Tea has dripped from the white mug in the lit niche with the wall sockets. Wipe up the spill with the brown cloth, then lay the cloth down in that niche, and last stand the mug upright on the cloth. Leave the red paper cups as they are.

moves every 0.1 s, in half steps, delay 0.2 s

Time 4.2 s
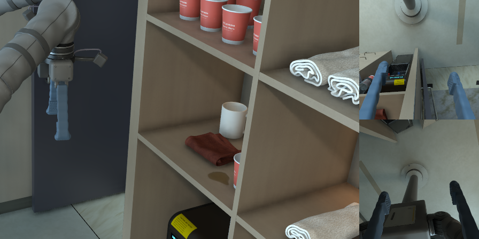C524 R443653562500600500533500406124e408630498 L427653654500600500467500594124e354629661

hold
L506504496501506498500
L516510490502516495493e509512519
L533522476507536490500e516520532
L552534462512556483489
L573542452516574479500
L588546448520586476494
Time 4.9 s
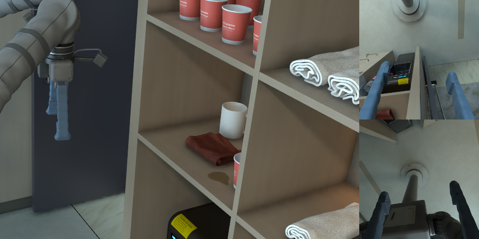C524 R443653562500600500533500406124e408630498 L431656651505600503482498598111e357631664

L598548448524592476500
L606548452529594476494
L610546456532592477500
L614546462536592479494
L619544466540590481500
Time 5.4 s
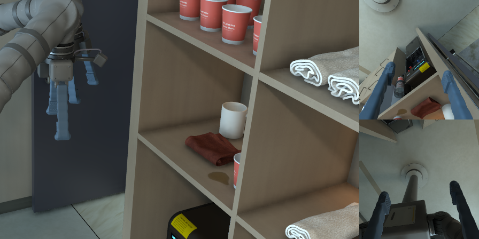C524 R443653562500600500533500406124e408630498 L451666641525596511542479588099e366636667

L621542472546590481494
L623538477550588483500
L626536480554584483494
L629534487557582486500
L629534491561580486494
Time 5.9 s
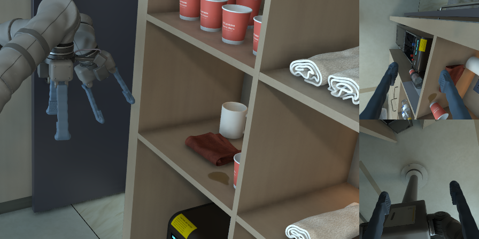C524 R443653562500600500533500406124e408629498 L475674635545587518579451537081e377642664

L631530496567578489500
L633528502569574490494
L635524507572572491500
L636522511576568493494
L635518518579564495500
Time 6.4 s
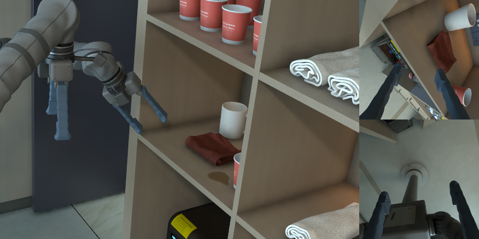C524 R443653562500600500533500406124e408629498 L502681634563574525577445468069e390649658

L634516524581560495495
L632512529583556496500
L626508533581552495500
L606504533572544496500
L580502528556532497500
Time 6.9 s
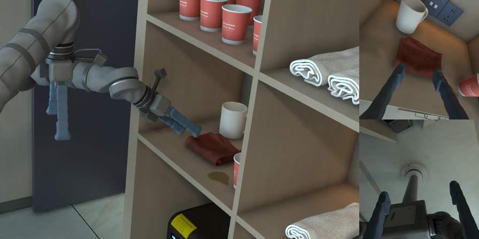C524 R443653562500600500533500406124e408629498 L526684637575558531554473420058e400657650

L551500519537520497500
L527498512519510498497
hold
L503498503503500499500
hold
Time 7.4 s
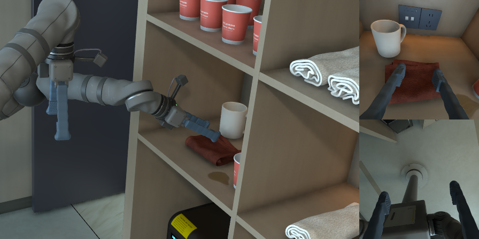C524 R443653562500600500533500406124e408630498 L540684641582547532537500407058e408666645

L500500500500500500497
L499500502500500500497
hold
hold
L500500500
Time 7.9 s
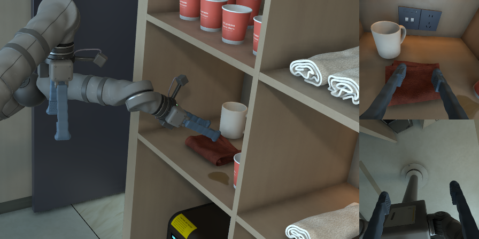C524 R443653562500600500533500406124e408630498 L540684642582547532537500407055e407666645

hold
hold
L507508503
L514520508
L524538515
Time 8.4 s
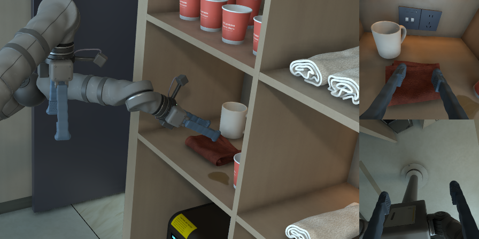C524 R443653562500600500533500406124e408630498 L540684642582547533537500407055e408667645

L530550520
L528554520
L524554515500498500479
L514542508
L507528503
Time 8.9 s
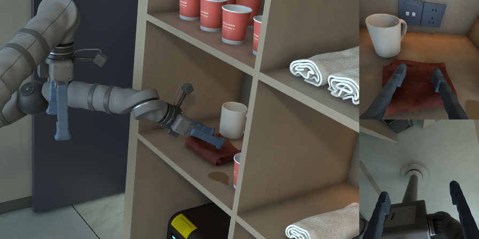C524 R443653562500600500533500406124e408630498 L545694645582547533537500407055e411674644

L502516501
hold
hold
L500510500500500500490
L500510500500500500490
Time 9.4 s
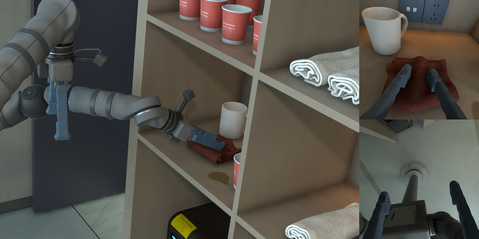C524 R443653562500600500533500406124e408630498 L546696645582547533538500407034e412675644

L500510500500500500490
L500510500499500502490
L500510500499500502490
hold
L501510498499500502491
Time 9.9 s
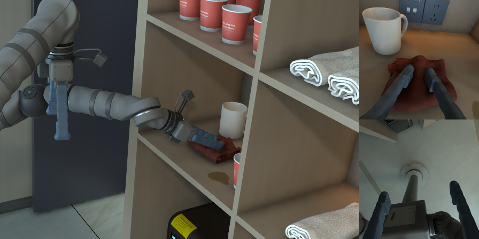C524 R443653562500600500533500406124e408630498 L546696646582546533538500407018e412675645

L501510498499500502491
L501510498499502502493
L501510498499502502493
L501510498499500502493
L501510498499500502500
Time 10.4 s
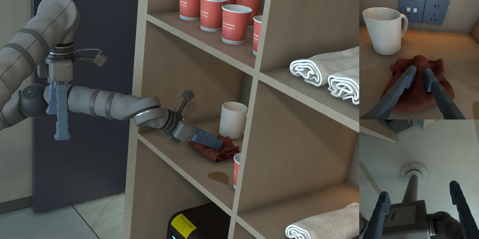C524 R443653562500600500533500406124e408630498 L546696646582546533537500407014e412675645

hold
hold
hold
hold
hold
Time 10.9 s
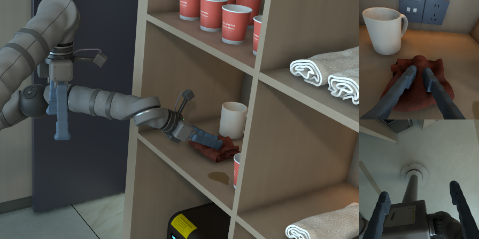C524 R443653562500600500533500406124e408630498 L546696646582546533538500407013e412675645

hold
hold
hold
hold
hold
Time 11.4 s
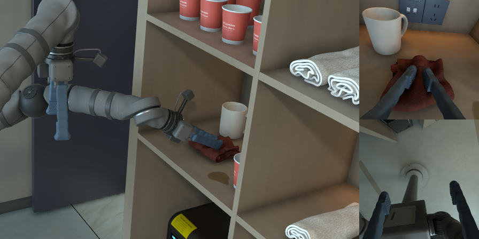C524 R443653562500600500533500406124e408630498 L546696646582546533538500407013e412675645

hold
hold
hold
hold
hold
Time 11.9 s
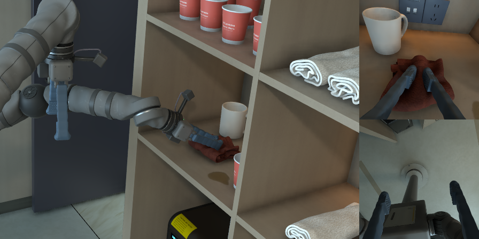C524 R443653562500600500533500406124e408630498 L546696646582546533538500407013e412675645

L500502491499506502500
L499492478499514502500
L495482454499526502500
L490476425499538502500
L485476398500548500500
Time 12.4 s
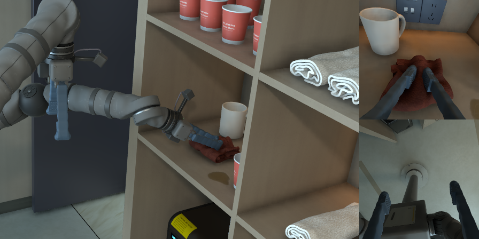C524 R443653562500600500533500406124e408630498 L546695643584547528532500405013e411674646

L481484379500554500500
L477494373500552500500
L478502375500548500500
L481514392498536499500
L486524419498524499500e501504503
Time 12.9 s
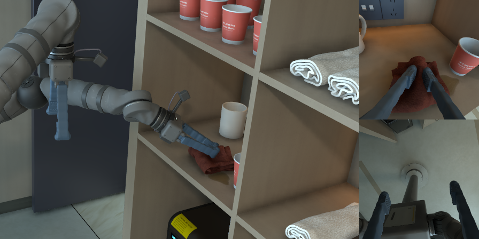C524 R443653562500600500533500406124e408630498 L542692620588547500500501400012e408671653

L492528459
L498528495
L502522519
L506518529
L505514518
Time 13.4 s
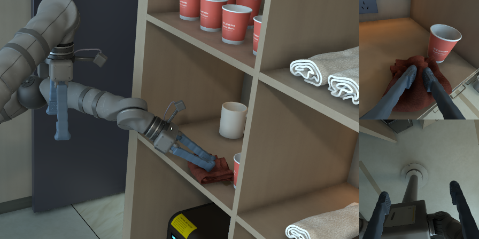C524 R443653562500600500533500406124e408630498 L540696611588546491489500401012e408672654

L501514498501500503500
L497514472
L493514453
L493512448
L494512460
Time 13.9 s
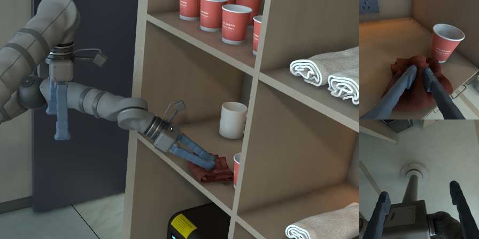C524 R443653562500600500533500406124e408630498 L540696612588546491490500401012e408672655

L500514491
L503514521
L509514544
L512512556
L512512547
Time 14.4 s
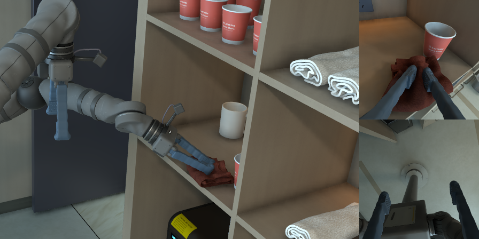C524 R443653562500600500533500406124e408630498 L540696608588546490489500401012e408672653

L507512523
L501514489
L495514467
L494512451
L494512447
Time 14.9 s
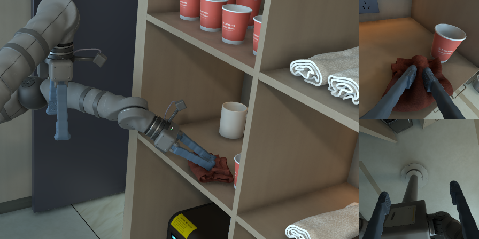C524 R443653562500600500533500406124e408630498 L541696613588546491489500401012e408673655

L496512470
L502514501
L506514529
L511514547
L514512555
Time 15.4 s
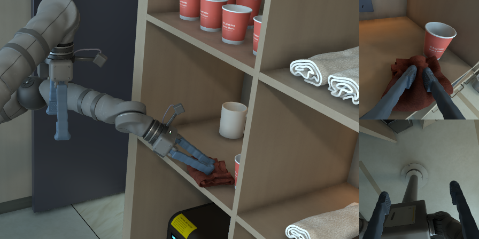C524 R443653562500600500533500406124e408630498 L540696607588546490489500401012e409672652

L513512550
L509512533
hold
hold
hold
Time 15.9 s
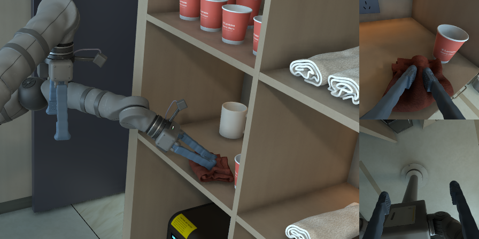C524 R443653562500600500533500406124e408630498 L541696614588546490489500401012e408674655

hold
hold
L505504513501496503500
L509496524501490503500
L513484543501478503500
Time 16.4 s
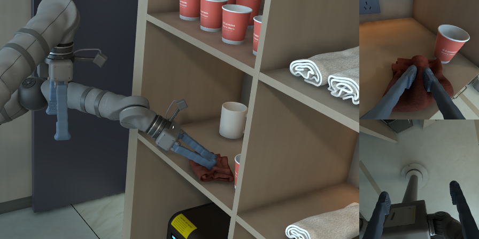C524 R443653562500600500533500406124e408630499 L541696614588546490489500401012e408674655

L517476563500466500500
L522480581500456500500
L524490588500454500500
L520508577500460500500
L515522559501470498500
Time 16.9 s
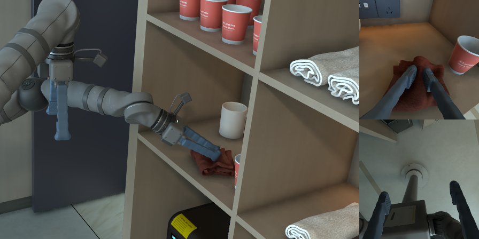C524 R443653562500600500533500406124e408630498 L545693627588547509511500401012e410672649

L508526536
L505524518
hold
L502514505
hold
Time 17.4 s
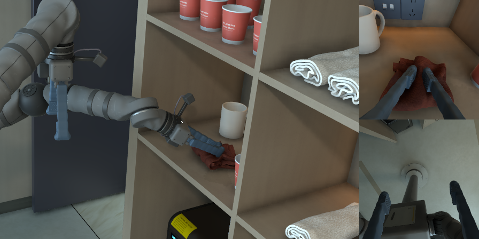C524 R443653562500600500533500406124e408630498 L547696634586546520523500403012e411674646

hold
L501512503
hold
hold
hold
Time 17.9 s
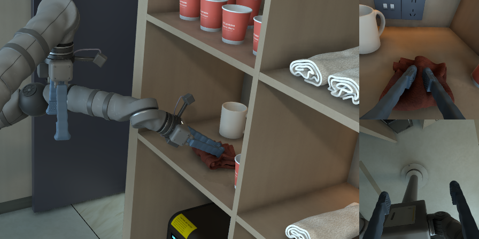C524 R443653562500600500533500406124e408630498 L547696634587546520523500403012e411674646

hold
hold
hold
hold
L501510503501498503540
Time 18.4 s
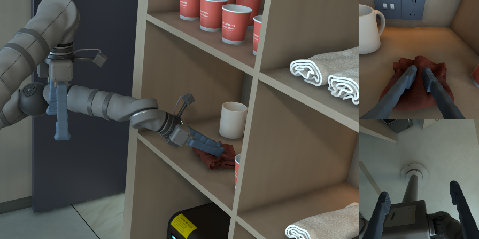C524 R443653562500600500533500406124e408630498 L547696634587546520523500403012e411674646

L501508503501498503540
L501508503501498503540
L502508501499500502540
L503508499499500502529
hold
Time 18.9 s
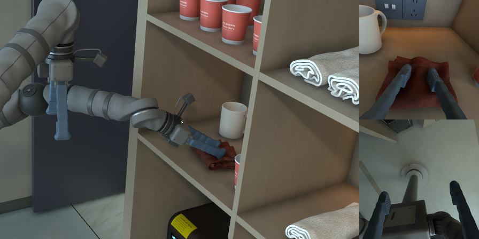C524 R443653562500600500533500406124e408630499 L547696635586546521524500403051e411674646

hold
L501510498
hold
hold
hold
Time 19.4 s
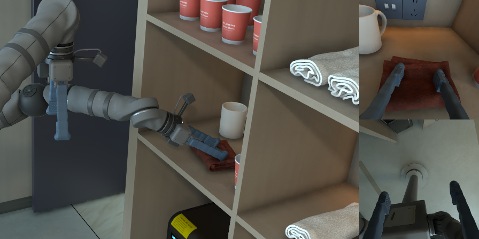C524 R443653562500600500533500406124e408630498 L547696635586546521524500403063e411674645

hold
hold
hold
hold
L501498498
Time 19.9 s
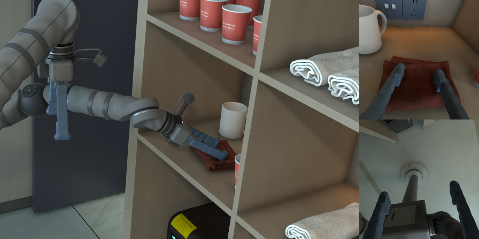C524 R443653562500600500533500406124e408630498 L547696635586546521524500403063e411674645

L498486499499500502505
L493468506501500498500
L487452518503496493515
L479444545506492481500
L471446573511486470514
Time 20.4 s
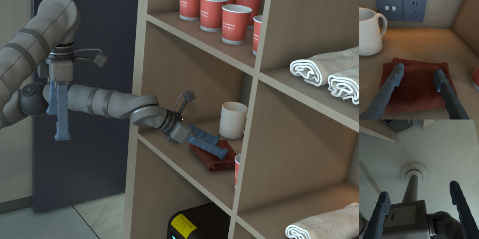C524 R443653562500600500533500406124e408630498 L546693635586546521524500403069e411674645

L465458596514482460500
L459464609516480455512
L458470611516480455500e458472562
L462472603515480457504e469484549
L469476583512484464500e478492534
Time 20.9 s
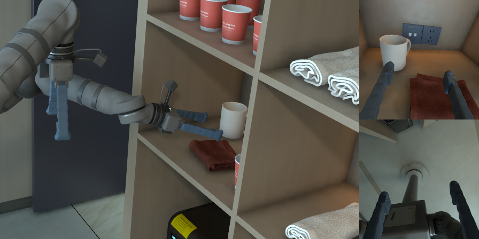C524 R443653562500600500533500406124e408630498 L539683654591519536536502407104e401664659

L477480560508488473500e486496520
L487488534506494483500e494496508
hold
hold
hold
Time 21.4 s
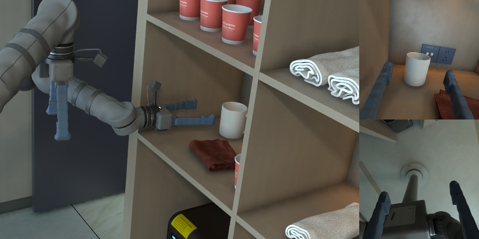C524 R443653562500600500533500406124e408630498 L535680666590501543543500410107e398663664

hold
L511504505
L525508513
L548516524499498502500
L568520533
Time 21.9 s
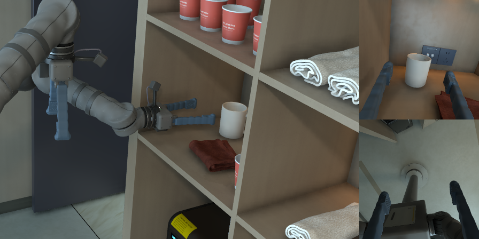C524 R443653562500600500533500406124e408630498 L536680667590500544544500410107e399664664

L584522538499500502500
L589522541499500502500
L583520540
L570516534
L550510525
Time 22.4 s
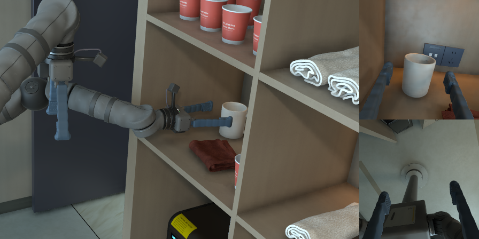C524 R443653562500600500533500406124e408629498 L552684674590502544544500410107e410679656

L532504517500500500460
L517500510500500500460
L509500504500500500460
hold
L502502501501500498460
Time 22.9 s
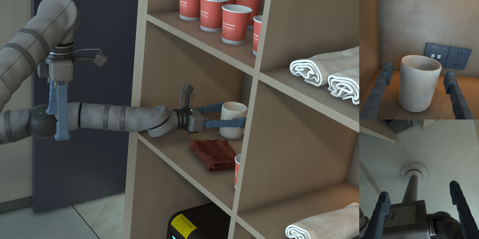C524 R443653562500600500533500406124e408629498 L559685678590502544544500410102e417692645

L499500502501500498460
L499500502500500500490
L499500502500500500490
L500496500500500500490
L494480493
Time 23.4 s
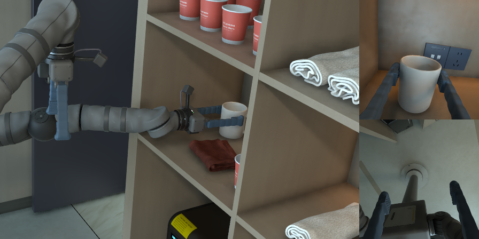C524 R443653562500600500533500406124e408630498 L559685678590502544544500410078e417693645

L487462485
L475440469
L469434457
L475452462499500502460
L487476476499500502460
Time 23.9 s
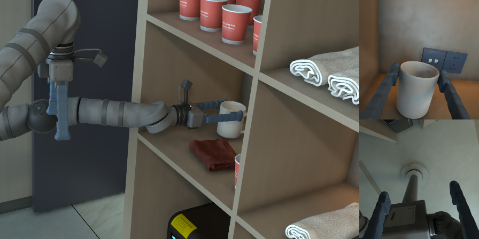C524 R443653562500600500533500406124e408630498 L556678674590501544544500410079e414684649

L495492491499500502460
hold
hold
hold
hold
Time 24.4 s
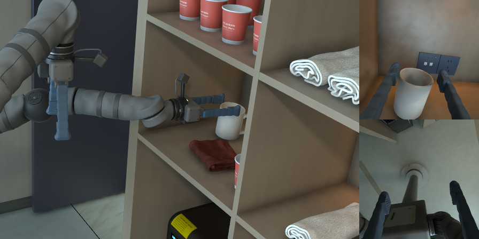C524 R443653562500600500533500406124e408630498 L554674671590502544544500410079e413680650

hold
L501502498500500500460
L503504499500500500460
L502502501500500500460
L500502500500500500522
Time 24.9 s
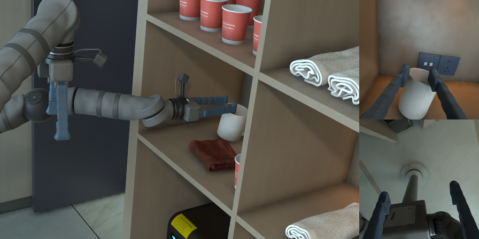C524 R443653562500600500533500406124e408630498 L554674671590502545545500410039e413680650

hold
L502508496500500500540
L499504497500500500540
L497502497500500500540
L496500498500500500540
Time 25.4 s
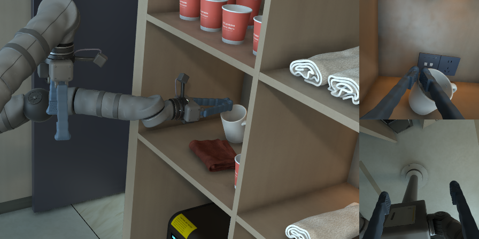C524 R443653562500600500533500406124e408630498 L554674671590502545545500410014e413680650

L498500499500500500540
L498498499500500500540
L498500499500500500540
L498500499500500500540
L500500500500500500540
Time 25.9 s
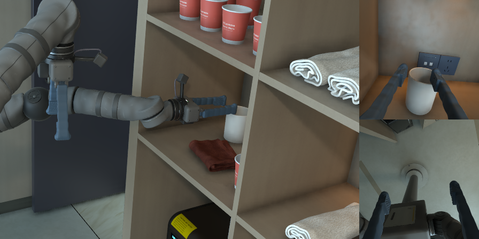C524 R443653562500600500533500406124e408630498 L553674671589502545545500411072e412679650

hold
hold
hold
hold
hold
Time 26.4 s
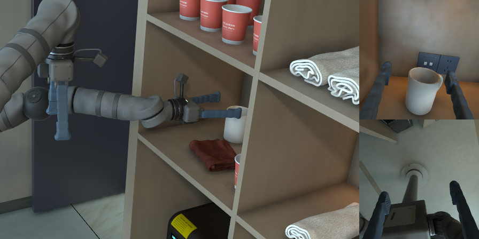C524 R443653562500600500533500406124e408630498 L553674671589502545545500411112e412679650

L505508498500506500500
L511518496500510500500
L522534495500516500500
L531544494501520498500
L537546497501520498500
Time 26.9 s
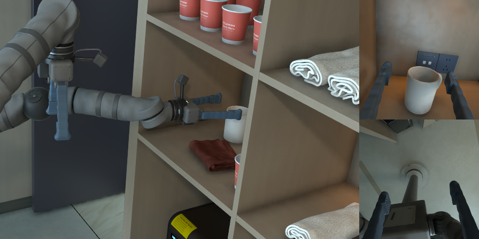C524 R443653562500600500533500406124e408630498 L555677670591502541541500409112e412680652

L537542501501516498500
L530530503
L522520501500504500460
L514510504500500500460
L507504503498500499460
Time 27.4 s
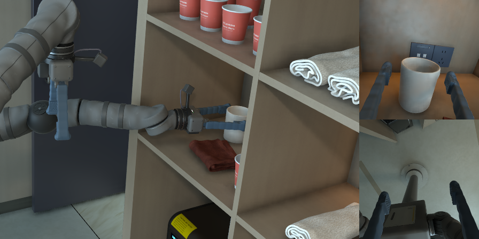C524 R443653562500600500533500406124e408630498 L561684670595501531531500405112e416691648

hold
L502500501500500500460
L500500500500500500460
L500500500500500500490
L500500500500500500490
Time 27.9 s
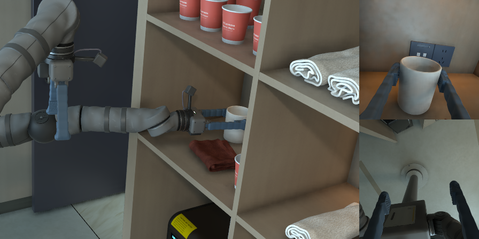C524 R443653562500600500533500406124e408630498 L562685670595501531531500405076e418694644

L500500500500500500490
hold
hold
hold
hold
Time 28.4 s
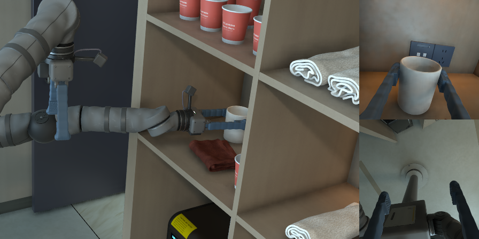C524 R443653562500600500533500406124e408630498 L562685671595501531531500405076e418694644

L494482495
L487462490
L475440478
L468432468e469418534
L475448473
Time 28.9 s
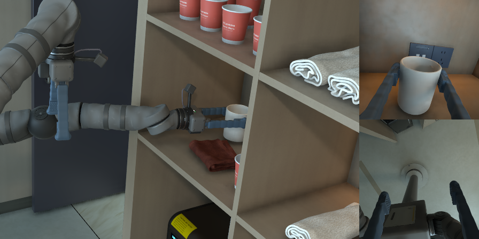C524 R443653562500600500533500406124e408630498 L561681669595501531531500405076e416689648

L486470483
hold
hold
hold
hold
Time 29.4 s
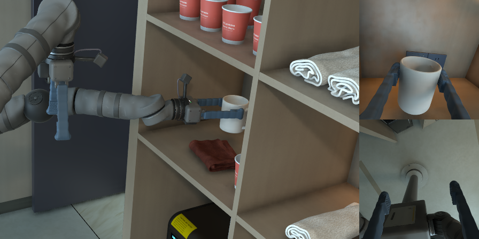C524 R443653562500600500533500406124e408630498 L558674666595501531531500405076e413681651

hold
L493500486
L486498467
L475498440
L465498414
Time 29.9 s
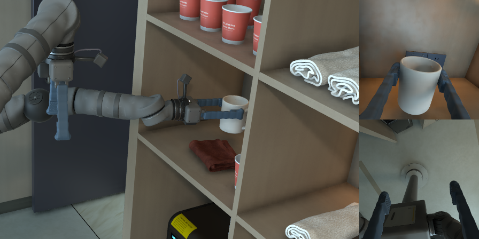C524 R443653562500600500533500406124e408630498 L557674664595501531531500405076e412679651

L456498394
L453500386
L455508391e484454473
L462520406e489464471
L473530430
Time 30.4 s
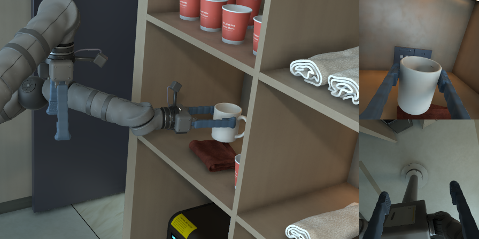C524 R443653562500600500533500406124e408630498 L550674646595501531531500405076e409671651

L481534454500500500536
L490530478
L496520489
L498512495
hold
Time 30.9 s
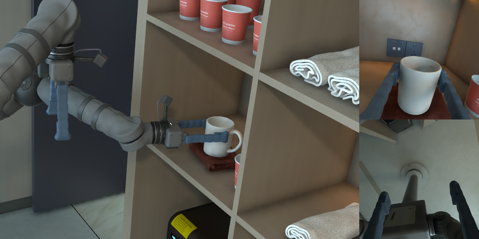C524 R443653562500600500533500406124e408630498 L545680634595501532532500405087e407667647

hold
hold
hold
hold
hold
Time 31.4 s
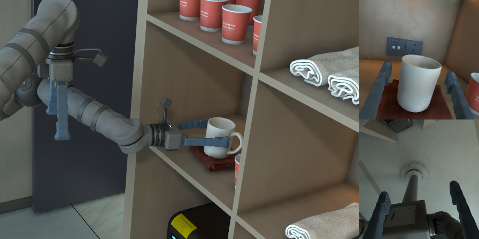C524 R443653562500600500533500406124e408630498 L545681634595501531531500405112e407667647

hold
L490498498
L478498494
L456494486
L435492479
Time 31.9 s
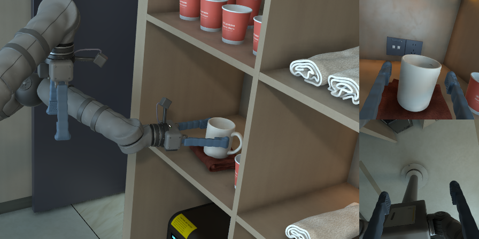C524 R443653562500600500533500406124e408630498 L544681633595501531531500405112e407666648

L412490471e451434515
L395486465e442424511
L383482462e433420507
L378480460e430422503
L380480460e432430500
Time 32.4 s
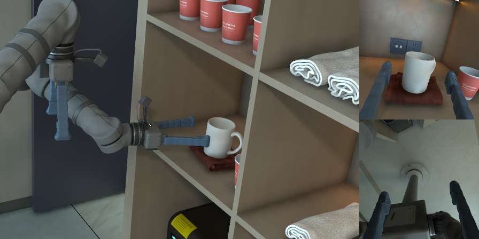C524 R443653562500600500533500406124e408630498 L529679629595501531531500405112e400657650

L389482464e436438495
L411486473
L436490482
L464494488
hold
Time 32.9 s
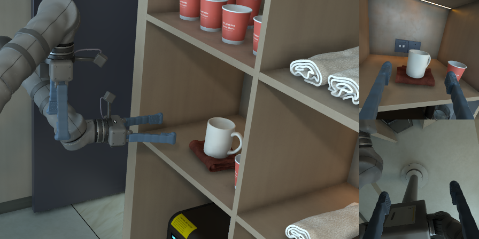C524 R443653562500600500533500406124e408630498 L505675621595501531531500405112e385642651

hold
hold
hold
hold
hold
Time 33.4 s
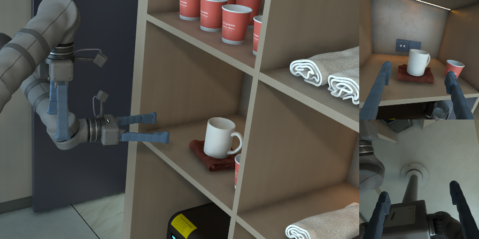C524 R443653562500600500533500406124e408630498 L503675620595501531531500405112e384641650

hold
hold
hold
hold
hold
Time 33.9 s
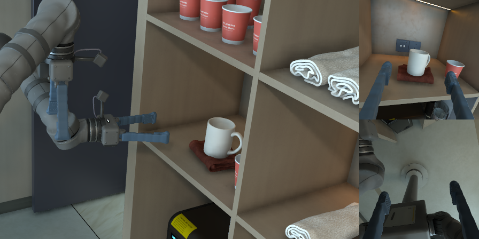C524 R443653562500600500533500406124e408630498 L503675620595501531531500405112e384641650

hold
hold
hold
hold
hold
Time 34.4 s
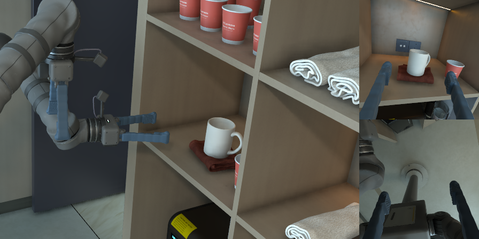C524 R443653562500600500533500406124e408630498 L503675620595501531531500405112e384641650

hold
hold
hold
hold
hold
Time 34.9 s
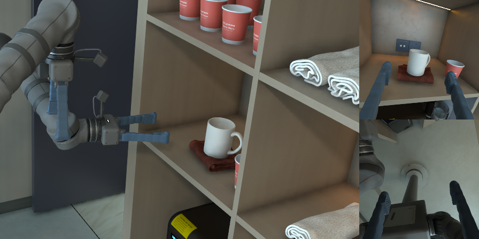C524 R443653562500600500533500406124e408630498 L503675620595501531531500405112e384641650

done
